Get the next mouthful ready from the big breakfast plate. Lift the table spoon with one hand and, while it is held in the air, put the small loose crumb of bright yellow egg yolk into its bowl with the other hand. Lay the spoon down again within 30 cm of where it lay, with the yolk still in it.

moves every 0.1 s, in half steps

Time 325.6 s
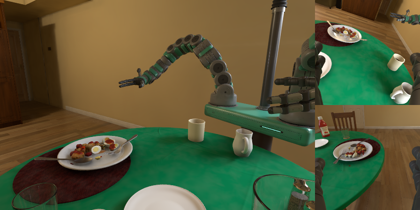C513 R459529526460514409409500541126t500425646i512574647m488574647e530475603 L572514356423520561556474579126t500575645i512426647m488426647e664464348

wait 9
L497500500t500499500i500501500m500501500
Rt500506500i500494500m500494500 L485506505497496495500t500494500i500506500m500506500
Rt500512500i500489500m500489500 L468510512494492489500t500488500i500512500m500512500
Rt500511500i500489500m500489500 L449516519492488482500t500488500i500512500m500512500
Rt500509499i500490499m500490499 L434520524490484478500t500490500i500511500m500511500
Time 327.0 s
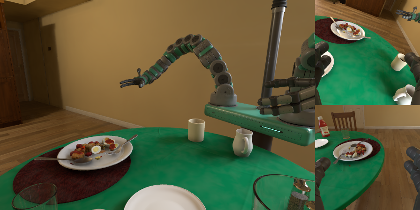C513 R459529526460514409409500541111t500435646i512564647m488564647e530475603 L566516358422527557551473582110t500564646i512437647m488437647e660460351

Rt500507500i500489500m500489500 L421524523487480475500t500493500i500511500m500511500
Rt500506500i500489500m500489500 L414528528487478472500t500495500i500511500m500511500
Rt500506500i500488500m500488500 L410530530484476470500t500495500i500511500m500511500
Rt500506499i500489498m500489498 L410528530484476470500t500494500i500511500m500511500
Rt500507500i500489494m500489494 L408528531484476470500t500493500i500511500m500511500
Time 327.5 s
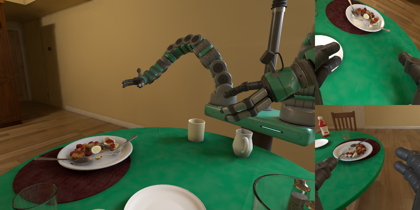C513 R459529526460514409409500541085t500445646i512547646m488547646e530475603 L544523365423551539529474592085t500555646i512453647m488453647e642449362

Rt500508500i500488488m500488488 L408530531485476471500t500492500i500512500m500512500
Rt500509499i500487486m500487486 L408528528485476471500t500491500i500511500m500511500
Rt500509495i500489490m500489490 L408528528484476470500t500491500i500505500m500505500
Rt500509491i500495495m500495495 L404530530483476471500t500491500i500504500m500504500
Rt500509488i500498498m500498498 L400532532483476474500t500491500
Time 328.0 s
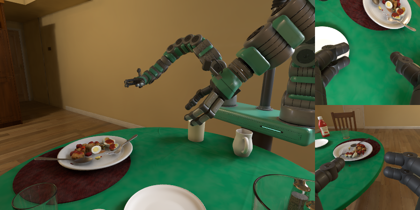C513 R459529526460514409409500541054t500459641i512529631m488529631e531475603 L521531372434573517504481598060t500542646i512465647m488465647e610439383

Rt500511488i500497499m500497499 L396536534483478477500t500498499i500503499m500503499
Rt500510492 L395540535483482480500t500489498i500510498m500510498
Rt500506498i500499500m500499500 L395540535485486487500t500496500i500501500m500501500
Rt500500504i500496499m500496499 L395542535485488492500t500491499i500504500m500504500
Rt500494503i500499500m500499500 L396546534484490497500t500501501i500496501m500496501
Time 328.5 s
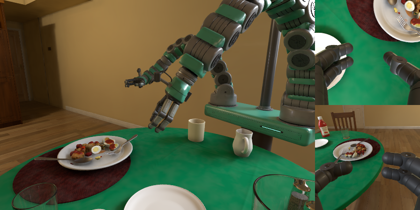C513 R459529526460514410409500541039t500470631i512527630m488527630e531475603 L496542380446584498488495599045t500532645i512470646m488470646e577445408

Rt500501498 L396544536486494501500
Rt500502497 L399548533488498505500
Rt500503497 L399550533488502511500i500498500m500498500
Rt500503499 L399550533487504515500
L400552535487506518500
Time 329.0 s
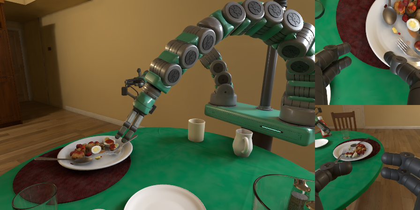C513 R459529526460514409409500541038t500471630i512526630m488526630e531475603 L470554388442581487487506599049t500534646i512467647m488467647e559463419

L401550533489508522500
L401554533489510525500
L411550528489510522500
L420544528491510519500
L436530521494508516500
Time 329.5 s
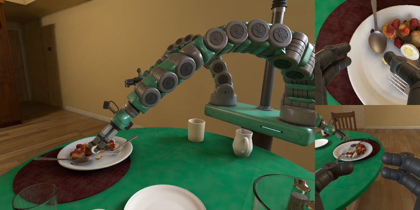C513 R459529526460514410409500541036t500472629i512526630m488526630e531475603 L449565395430570485492513599050t500534646i512467647m488467647e547482419

L454524516495506512500
L475512507496502507500
hold
L498502499
hold
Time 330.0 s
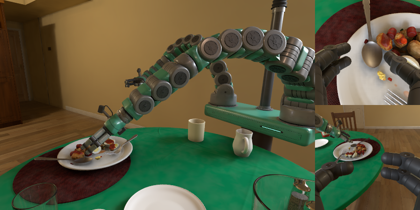C513 R459529526460514409409500541036t500473629i512526630m488526630e530475603 L441569398425565485494516599050t500534646i512467647m488467647e544487419

L497502500t500497500i500503500m500503500
L490510499500498500500t500496499
L484518500500496500500t500488497i500509498m500509498
L483532504500496500500t500497500i500502500m500502500
R500500500 L485538502500496500500t500502500
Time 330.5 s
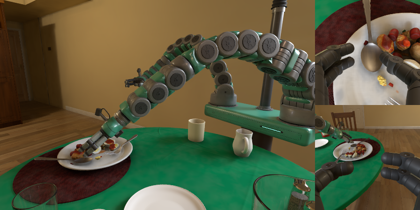C513 R459529526460514409409500541036t500473629i512526630m488526630e530475603 L438572397425565485493515599036t500526644i512473646m488473646e540490419

L486540504499496502500t500505501
R500500500 L492536501497496500500
L497532497i500499500m500499500e496532502
R500500500 L500522494e500524494
L497512495e502518491
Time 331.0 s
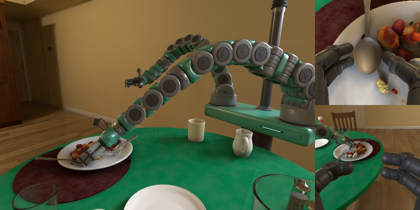C513 R459529526460514409409500540036t500473629i512526630m488526630e530475603 L436580397426565483491516598042t500531645i512471647m488472646e537497420

R500500500 Le503512497
L500506503
R498500499 L500506503502498501500m500499501
Lm500499501
hold
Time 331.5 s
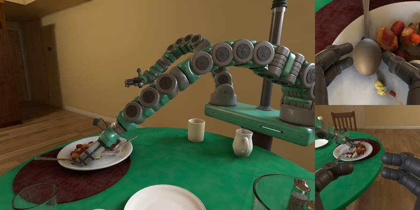C513 R459529526460514409409500541036t500473629i512526630m488526630e530475603 L436581398426564482490516598043t500530645i512471647m488471646e537498420

hold
Lt500497500i500503500m500502501
L502506501t500496500i500505500m500504501
Lt500496500
L502506501t500501500i500505500m500499500
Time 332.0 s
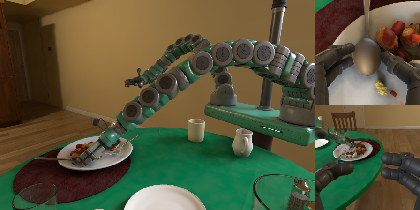C513 R459529526460514409409500541036t500473629i512526630m488526630e530475603 L436580398426564482490516598037t500527645i512474647m488472646e537498420

Li500505500m500499500
Li500505500
Li500505500m500499501
Li500505500
Li500505500
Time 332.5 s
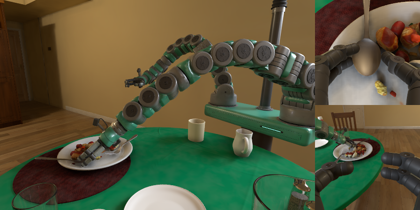C513 R459529526460514409409500541036t500473629i512526630m488526630e530475603 L436581398426564482490516598036t500530645i512481647m488471646e537498420

Li500505500
Li500505500
Li500505500
Li500505500
Li500505500
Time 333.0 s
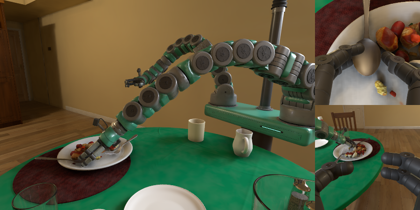C513 R459529526460514409409500541036t500473629i512526630m488526630e530475603 L436581398426564482490516598033t500530645i512488647m488471646e537498420

Li500505500
Li500505500
Li500501500
Lt500488497i500508496m500508499
Lt500477493i500515492m500517496
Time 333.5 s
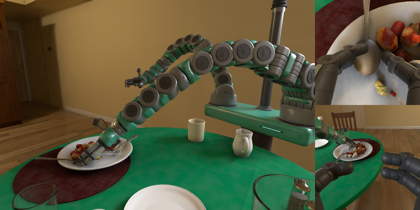C513 R459529526460514409409500541036t500473629i512526630m488526630e530475603 L436581398426564482490516598028t500528645i512494646m488471646e537498420

Lt500472488i500520489m500523493
Lt500478491i500516492m500520494
Lt500486494i500513495m500515496
Lt500487495i500513495
R501500498 Lt500486494i500514493
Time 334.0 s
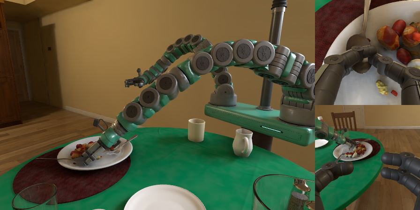C513 R459529526460514409409500541036t500473629i512526630m488526630e530475603 L436581397426564482490516598000t500509640i512505642m488486643e537498420

Lm500513496
R500500500
hold
hold
hold
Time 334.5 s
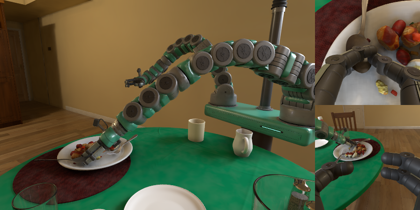C513 R459529526460514409409500541036t500473629i512526630m488526630e531475603 L436581397426564482490516598000t500509641i512506642m488488643e537498420

hold
hold
hold
hold
hold
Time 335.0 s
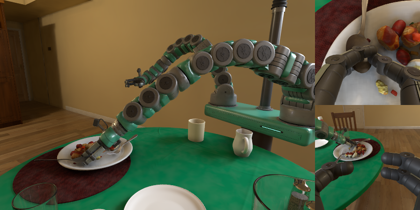C513 R459529526460514409409500541036t500473629i512526630m488526630e531475603 L436581397426564482490516598000t500509641i512506642m488488643e537498420

hold
hold
R499504480504502498500 L500494503
R496510456510504495500 L503482503
R493514430515504492500 L504466501
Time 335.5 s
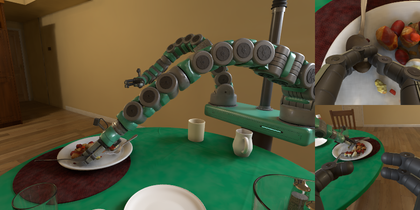C513 R459530524459516410409500542036t500473629i512526630m488526630e530474600 L436580398426565482490516598000t500509641i512506642m488489643e538496420

R490518414521506489500 L507452501t500491495i500509495m500506497
R491520399525508487500 L510434501t500494497i500507496m500504498
R490522393528510487500 L518420500
R487524390528510487500 L540418498503498497500t500492496i500509495m500505498
R489522389528508487500 L563432495505494494500t500489495i500511494m500508497
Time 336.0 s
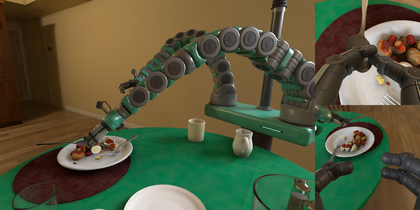C513 R456536497456539419412501548036t500473629i512526630m488526630e525467580 L441563398426565482489515598000t500510641i512506643m488489643e543481421

R490524387528508487500 L585458495506490490500t500487493i500513493m500510496
R490524387528510487500 L600486495509488487500t500485492i500513492
R489524386528510487500 L606498495510486485500i500513492m500510495
R487524387526510488500 L606504495510486485500
R486524392526510488500 L602502494509488487500
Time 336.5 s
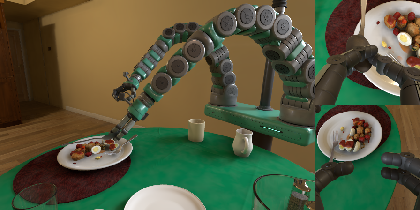C513 R453543469458561433415500553036t500473629i512526630m488526630e517456545 L466558397434572480481509598000t500509641i512507643m488490643e556464423

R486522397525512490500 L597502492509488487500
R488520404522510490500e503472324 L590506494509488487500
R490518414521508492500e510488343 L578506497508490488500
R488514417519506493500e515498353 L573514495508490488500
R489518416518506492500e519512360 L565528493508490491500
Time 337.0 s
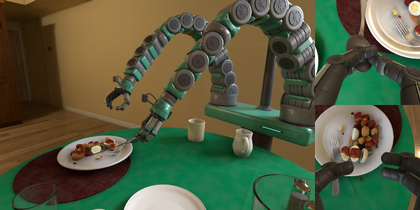C513 R449548446460577450419496558036t500473629i512526630m488526630e517450502 L488559396443580480472504596000t500509641i512507643m488490643e567456422

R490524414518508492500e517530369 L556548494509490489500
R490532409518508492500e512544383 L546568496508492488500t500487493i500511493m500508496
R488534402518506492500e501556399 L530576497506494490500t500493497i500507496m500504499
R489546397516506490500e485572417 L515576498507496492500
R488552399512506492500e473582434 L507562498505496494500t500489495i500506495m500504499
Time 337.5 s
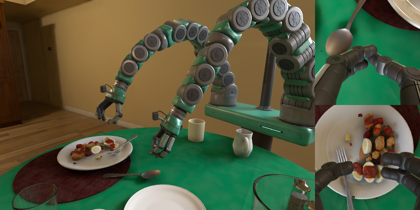C513 R447557422465587466422492562036t500473629i512526630m488526630e518462472 L498576395451585482466501594000t500509641i512506643m488494642e565463419

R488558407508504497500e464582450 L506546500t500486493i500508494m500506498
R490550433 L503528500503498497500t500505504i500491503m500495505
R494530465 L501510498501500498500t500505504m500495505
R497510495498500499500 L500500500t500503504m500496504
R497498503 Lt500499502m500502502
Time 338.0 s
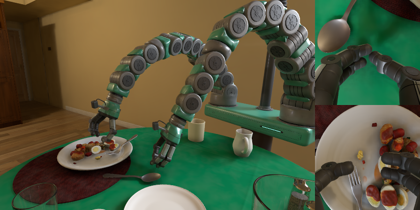C513 R445567408466589470423491563036t500473629i512526630m488526630e513476465 L499582394453586483465500594000t500511645i512498646m488491646e562468418

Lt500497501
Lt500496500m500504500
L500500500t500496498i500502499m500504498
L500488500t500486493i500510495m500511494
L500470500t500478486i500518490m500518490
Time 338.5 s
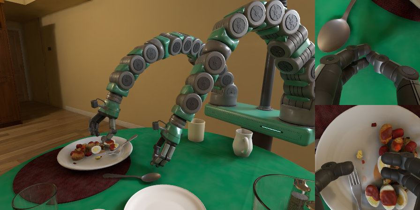C513 R445567408466589470423492563036t500473629i512526630m488526630e513476465 L499582395453587483465500594000t500506644i512498646m488497645e563467418

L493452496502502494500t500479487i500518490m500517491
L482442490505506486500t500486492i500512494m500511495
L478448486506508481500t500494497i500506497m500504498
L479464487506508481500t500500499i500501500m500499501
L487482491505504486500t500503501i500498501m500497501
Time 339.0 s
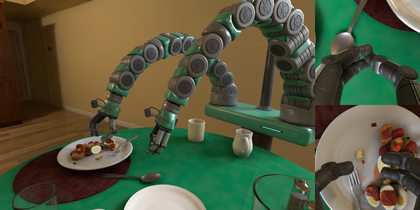C513 R445566408466589470423492563036t500473629i512526630m488526630e513476465 L495570393462592488470500595000t500504643i512499645m488498645e564459412

hold
L500498500
hold
hold
Lt500505502i500495502m500496502
Lt500519506i500485505m500482505
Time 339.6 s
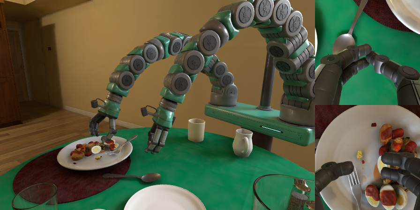C513 R445567408466589470423492563036t500473629i512526630m488526630e513476465 L495569392464593489470500595000t500507644i512497646m488495646e563459411

Lt500542508i500453507m500452507
Lt500559501i500440502m500446503
Lt500545498i500445496m500448496
Lt500530494i500467493
Lt500514496m500484495
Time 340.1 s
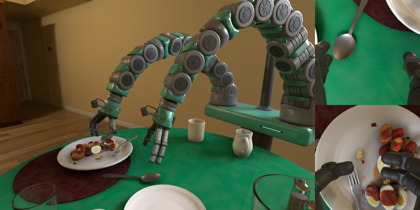C513 R445567408466589470423492563036t500473629i512526630m488526630e513476465 L495569392464593489470500595119t500568648i512431649m488432649e563459411

Lt500508497m500494497
Lt500503498
L498500499500502500500t500495499i500505499m500505499
L497502497500504497500t500488500i500511500m500511500
L494502495501504496500t500488500i500510499m500511500
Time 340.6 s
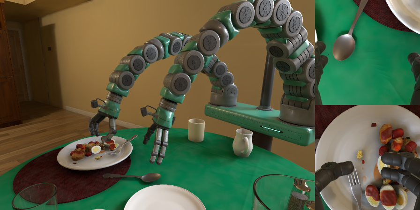C513 R445567408466589470423492563036t500473629i512526630m488526630e513476465 L495569392465593489471500596124t500572646i512430647m488430647e563460411

L491502495501504496500t500490499i500510499m500511499
L488502492500506494500t500493499i500510499m500511499
L487504494501508493500t500495500i500511500m500511500
L488508492501510490500t500495500i500512500m500512500
L485508492501510490500t500494500i500512498m500513496
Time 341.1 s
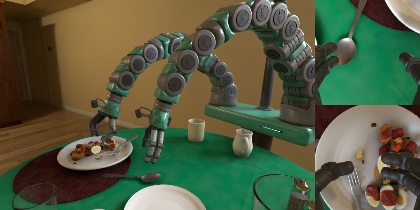C513 R445567408466589470423492563036t500473629i512526630m488526630e513476465 L492570390470595492477501597091t500557646i512449647m488450647e559462409

L484508488502510489500t500492500i500512494m500512492
L482506490502512489500t500491500i500513488m500513486
L482508490501512487500t500491498i500513486m500512487
L481508488501512487500t500491495i500511490m500511492
L484510488501512487500t500491491i500505495m500503497
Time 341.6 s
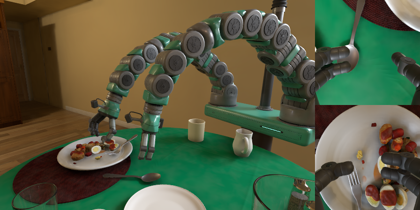C513 R445567408466589470423492563036t500473629i512526630m488526630e513476465 L488572388479598495486502599060t500546645i512468634m488469632e552469407

L482506490501512490500t500490488m500504500
L481508488501512490500t500489489i500503500m500502500
L484510488501512487500t500491493i500503500
L479506487501512487500t500496499i500501499
L482510490501512487500t500500503i500505498m500505498
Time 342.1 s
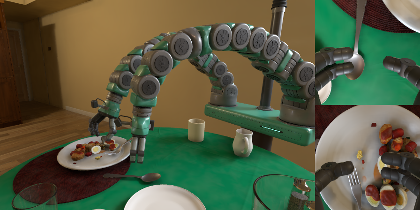C513 R445567408466589470423492563036t500473629i512526630m488526630e513476465 L483574385490600498498501600039t500530630i512473631m488473631e544478406

L482510487502510489500t500505502i500501500m500501500
L479512487501510490500t500499498
L479518487501508490500
L480518490501506493500i500499500
L482520490501504496500t500497499m500499500
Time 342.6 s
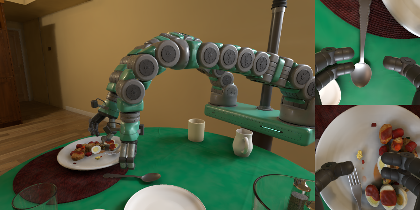C513 R445567408466589470423492563036t500473629i512526630m488526630e513476465 L479577382499600500506500600038t500530630i512475631m488475631e536492405

L482516490e484552500
L488516492
L488510495
L495508496
hold
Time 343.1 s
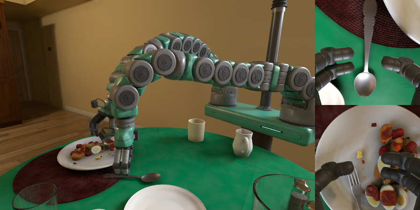C513 R445567408466589470423492563036t500473629i512526630m488526630e513476465 L476580380500600500507500600036t500528630i512474630m488474631e533502405

R500500500 L500500500
hold
Lm500501500
R500508494t500504500i500495500m500495500 L500506500t500495500i500505500m500505500
R498522485500498500500 L501514498
R499536477t500504500i500495500m500495500 L503522497i500505500m500505500
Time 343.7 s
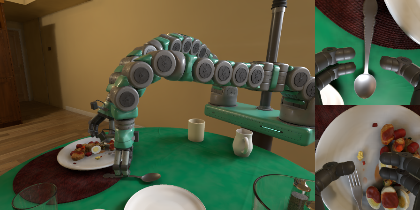C513 R445569407466589470422492562031t500475630i512523630m488523630e512478464 L476582380500600500507500600030t500524630i512477630m488477631e533503405

R497542476500498500500t500503500i500496500m500496500 L503524497t500497500i500504500m500504500
R497546479500498500500t500503500 L501524498
R498550485500498500500t500503500 L500520500t500497500
R499546492t500500499i500499500m500499500 L500514500t500500499i500502500m500502499
R501538496t500502498i500496499m500496499 L498510499t500499500i500500501m500500499
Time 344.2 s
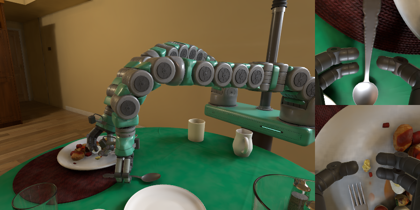C513 R444580402467589470421492561023t500479629i512519630m488519630e508488462 L476587379500600500507500600022t500521630i512481630m488481631e533505404

R500528497t500500499i500499500m500499500 L498508499m500499500
R498518499t500501500i500501500m500501500 L498506499i500499500m500499500
R500510500t500500501 L500504500
hold
hold
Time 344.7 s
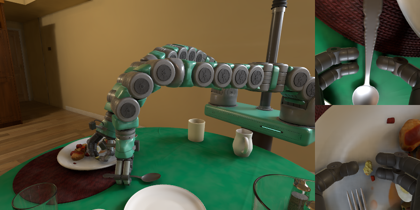C513 R444584402467589469421491561022t500479629i512519630m488519630e508491461 L476589379500600500507500600023t500521630i512481631m488481630e533506404

hold
Rt500504500i500497500m500497500
Rt500506500i500495500m500495500
R499502502
Ri500495500m500495500
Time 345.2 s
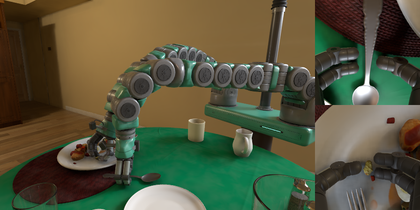C513 R444584402466589469421491561014t500484629i512515630m488515630e508491461 L476589379500600500507500600023t500521630i512481631m488481630e533506404

Rt500502500i500495500m500495500
Rt500502500i500495500
Rt500503500i500495500m500496500
Rt500499500i500495500m500501500
Rt500498500i500495500
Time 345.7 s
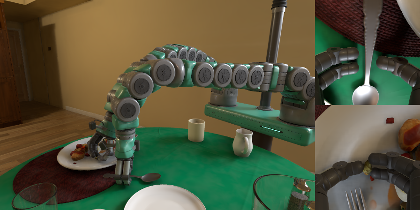C513 R444584402467589469421491561007t500486630i512509630m488512630e507491461 L476589379500600500507500600023t500521630i512481631m488481630e533506404

Rt500500499i500498500m500500501
Rt500503499i500500499m500498500
hold
hold
Rm500498499
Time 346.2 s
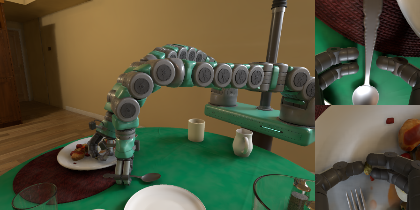C513 R444584402467589469421491561005t500487629i512507630m488512630e507491461 L476589379500600500507500600023t500521630i512481631m488481630e533506404

hold
hold
Lt500497500i500503500m500502501
Lt500495500i500505500m500505501
Lt500495500i500505500m500505500
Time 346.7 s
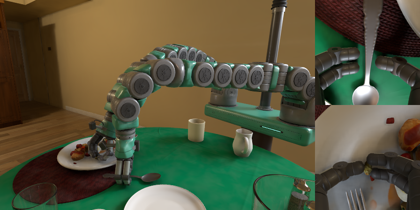C513 R444584402467589469421491561005t500487629i512507630m488512630e507491461 L476589379500600500507500600019t500518630i512483631m488482631e533506404

Lt500496500i500505500m500505500
Lt500497500i500505500m500506500
Lt500497500i500505500m500505500
Lt500497500i500505500m500505500
Lt500496500i500505500m500506500
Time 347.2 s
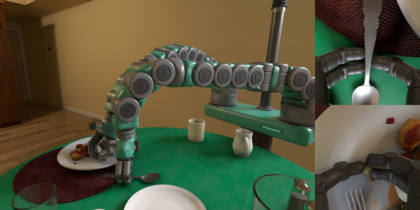C513 R444584402467589469421491561005t500487629i512507630m488512630e507491461 L476589379500600500507500600007t500514630i512489631m488489631e533506404

Lt500500499i500501499m500501499
Lt500498497i500502498m500502498
Lt500495496i500504497m500504497
Lt500492495i500506496m500506496
Lt500493496i500506497
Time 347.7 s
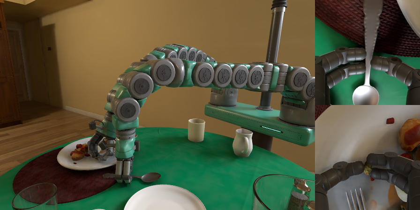C513 R444584402467589469421491561005t500487629i512507630m488512630e507491461 L476589379500600500507500600004t500512629i512491630m488491630e533506404

Lt500493497m500506497
hold
hold
hold
Le501494496
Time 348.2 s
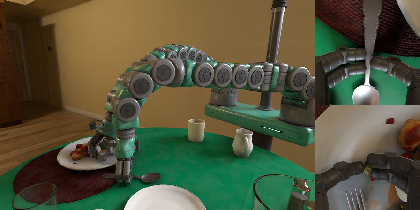C513 R444584402467589469421491561005t500487629i512507630m488512630e507491461 L476589379500600500507500600004t500512629i512491630m488491630e533506404

hold
L500500500e502490489
Le502490486
R501500498 L501498498
R502492501 L502488501e505486488
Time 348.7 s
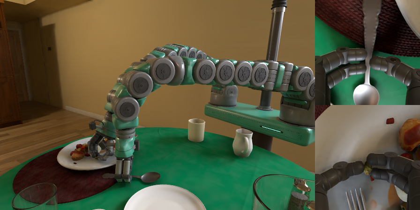C513 R444584402467589469421491561005t500487629i512507630m488512630e507491461 L476588379500600500507500600002t500511629i512491630m488492630e533504402

R503482503 L502476501500496500500t500498499i500503499m500504498e505480491
R505468504m500498499 L501468498500488500500t500501500i500501499m500501499
R508454507 L499468502500480503500
R520440510500498500500 L500476500500472503500
R539434513499496502500 L502482501499466502500t500498500i500501501m500502500
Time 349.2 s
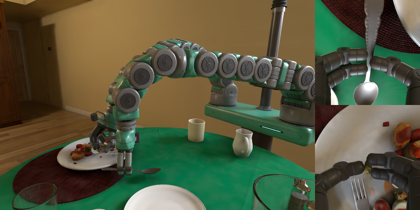C513 R446575404467589469421492561005t500487629i512507630m488512630e511482462 L476582379499600500494500600001t500512629i512493629m488493629e534498401

R563450513497492503500 L500484500499464502500
R579468516496490505500 L500484500499464504500
R589484517496488505500e587450489 L500486500499464504500t500497499i500502500
R590488516496488505500e580452491 L500488503499464502500
R588490509496490505500 L500490500499464502500i500503499m500503499
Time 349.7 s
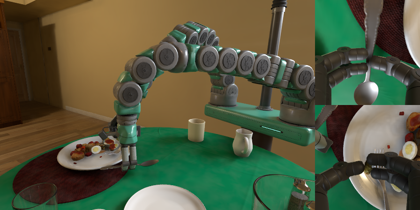C513 R465567408465586462417490554005t500487629i512507630m488512630e531467460 L476578379497600498463500593001t500511630i512493630m488494631e535493404

R595496498495490503500 L500490500497464503500
R589498477497490503500 L500488500497466503500
R582506458499492502500m500497499 L500490500500470503500t500496498
R566512443 L500490500500476503500
R550512437 L499494502499482502500
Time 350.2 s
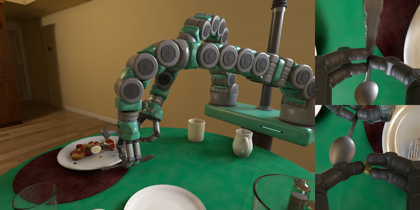C513 R486567401466584457413490549005t500487629i512507630m488511630e543461456 L476575379495600497439500579000t500511630i512493630m488494631e536491406

R535510445 L499496502
R524508460
R513504479
L500498500
hold
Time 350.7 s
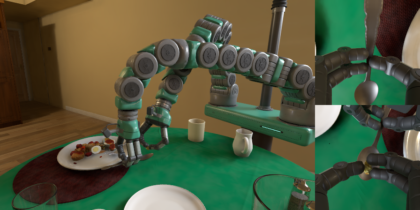C513 R492569392466584458413490549005t500487629i512507630m488511630e550465449 L476575379495600496436500577000t500511630i512493631m488494631e536490406

hold
hold
R498500499 L500500500502500501500
R497506497 L500500500505500504500
R494512498 L501500498508498507500
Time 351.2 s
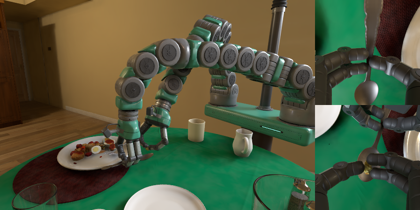C513 R492569392466584458413490549005t500487629i512507630m488511630e550465449 L476575379493600498436498577001t500511630i512493631m488494631e537490406

R494516498 L501498498512498511500
R494516498 L501500498514500512500
R497516497 L503500497512500511500
R498518499 L503502500509500508500
R500518500 L500500500506500505500
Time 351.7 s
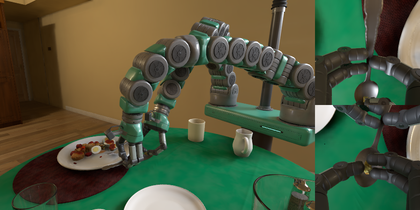C513 R490574391466584458413490549005t500487629i512507630m488511630e547468448 L476575379485599507436485575001t500511630i512493631m488494631e541486400

R500516500
hold
hold
hold
Rm500499499
Rt500500499m500499500
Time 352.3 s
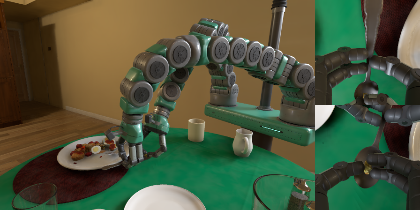C513 R490575391466584458413490549005t500487629i512507630m488511630e546469448 L476575379485599508436484575001t500511630i512493631m488494631e541486400

Rt500499500i500501500m500501500
Rt500498500i500502500m500502500
Rt500497500i500503500m500503500
Rt500496500i500504500m500504500
Ri500507501
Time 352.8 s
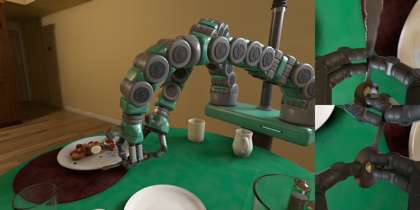C513 R490575391466584458413490549010t500484629i512510630m488514631e546469448 L476575379485599508436484575001t500511630i512493631m488494631e541486400

Rt500498501
hold
Ri500502500m500501500
R502492501
R505476507
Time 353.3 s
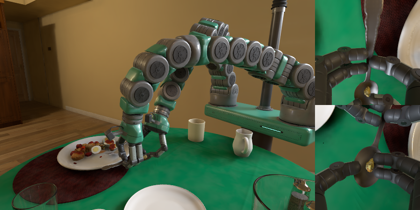C513 R491574392466584458413490549016t500482629i512516630m488516631e546469448 L476575379485599508436484575001t500511630i512493631m488494631e541486400

R505456515500502500500
R506438527500504500500 Lt500496497i500502500m500503498
R496436547500510497500i500501500
R481448573501518493500
R466460593504524490500
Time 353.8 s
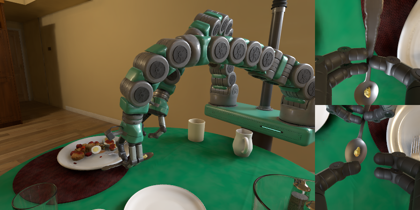C513 R489560404465585460418492557017t500482630i512516630m488516631e551458455 L476575379485599508436484575001t500511630i512493631m488494631e541487400

R457466601504526490500
R455474599502528489500
R454472601502528489500e488480540
R456472595502528491500e492484536
R462476586502524491500e489486533
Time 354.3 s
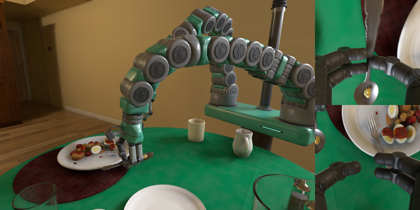C513 R478553428464588470433498574017t500482630i512517630m488516631e549451466 L476575379485599508436484575001t500511630i512493631m488494631e541486400

R468482570502520491500
R475486553502514494500
R487490533501510496500
hold
hold
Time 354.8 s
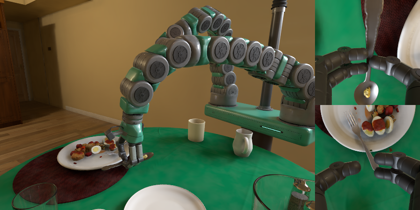C513 R474550439465590474440500580017t500482630i512517630m488516631e546449471 L476575379485599508436484575001t500511630i512493631m488494631e541486400

hold
hold
L503506503503508497500
L505512507502516494500
L506520508504524490500
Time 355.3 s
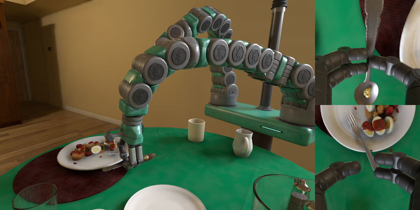C513 R474550438465590474440500580017t500482630i512517630m488516631e546449471 L477576380487599509440485578001t500511630i512493631m488494631e541488399

L506522511504530490500
L505532510505528491500
L505538510504522493500
L502538504502514494500
L502528501
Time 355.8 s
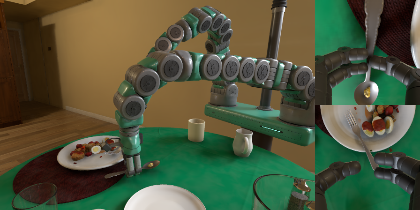C513 R474550438465590474440500580017t500482630i512517630m488516631e547449471 L478584382497599514456486589001t500511630i512493631m488494631e536500398

L500518500
L500512500
L500506500
hold
hold
hold
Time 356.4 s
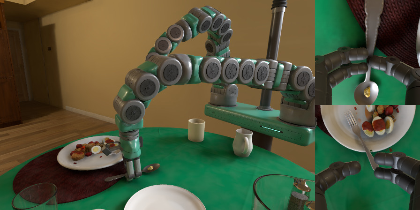C513 R474550438465590474440500580017t500482630i512517630m488516631e546449471 L478587382497599514457486589001t500511630i512493631m488494631e536502398

Lt500498498i500501500m500501499
Lt500499500i500501500m500501500
Lt500501500i500499500m500499500
Lt500502500i500498500m500498500
Lt500503500i500497500m500497500
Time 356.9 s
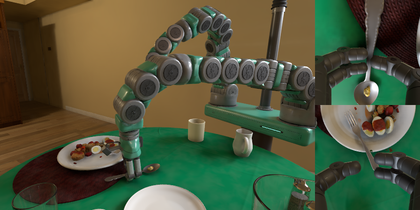C513 R474550438465590474440500580017t500482630i512517630m488516631e546449471 L478587382497599514457486589003t500513631i512492631m488493631e536502398

Lt500504500i500496500m500496500
Lt500508500i500491500m500490500
Lt500509500i500489500m500488500
Lt500506500
Lt500503499
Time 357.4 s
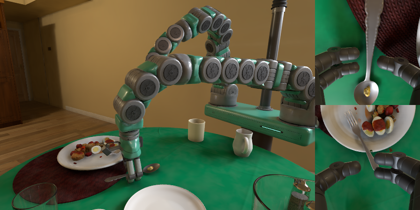C513 R474550438465590474440500580017t500482630i512517630m488516631e546449471 L478587382497599514457486589024t500522631i512481631m488481631e536502398

hold
Lt500500499
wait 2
L500490500
L500474500
L503450500499500502500
L507428501497500503500
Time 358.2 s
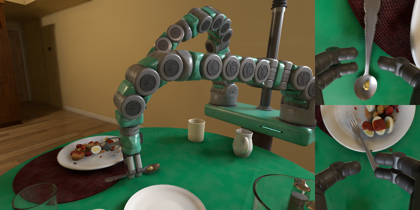C513 R474550438465590474440500580017t500482630i512517630m488516631e546449471 L478582382497599514457486589026t500522629i512479631m488479631e537498398

L516424500495500506500
L527440503492500509500
L531456504489500512500
L536462505488500511500
L539462505487502512500
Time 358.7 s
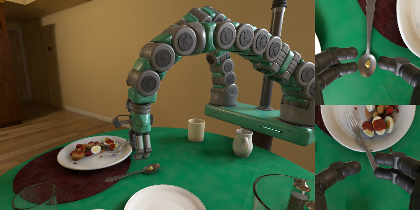C513 R474550438465590474440500580017t500482630i512517630m488516631e546449471 L485568383488599506457489590026t500522629i512479631m488479631e547474401

L544460504485502514500
L547462504485502517500
L550462507484500518500
L554458508481500518500
L556456506481500518500
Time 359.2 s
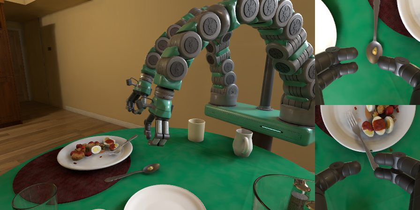C513 R474550438465590474440500580017t500482630i512517630m488516631e546449471 L497558384473596492459496591026t500522629i512479631m488479631e564454406

L544466504485502514500
L530478502491502511500
L516488500
hold
hold
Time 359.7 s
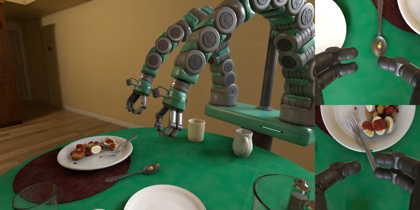C513 R474550438465590474440500580017t500482630i512517630m488516631e546449471 L503552384465593485461500592026t500522629i512479631m488479631e574447410

hold
hold
hold
hold
hold
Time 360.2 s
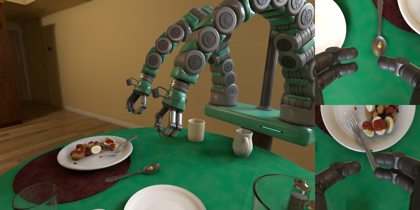C513 R474550438465590474440500580017t500482630i512517630m488516631e546449471 L503552384465593485461500592026t500522629i512479631m488479631e574447410

hold
hold
hold
hold
hold
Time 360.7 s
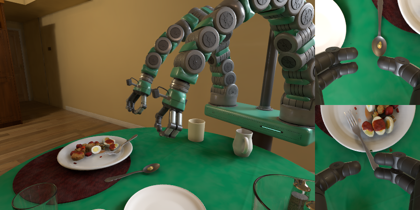C513 R474550438465590474440500580017t500482630i512517630m488516631e546449471 L503552384465593485461500592026t500522629i512479631m488479631e573447410

done
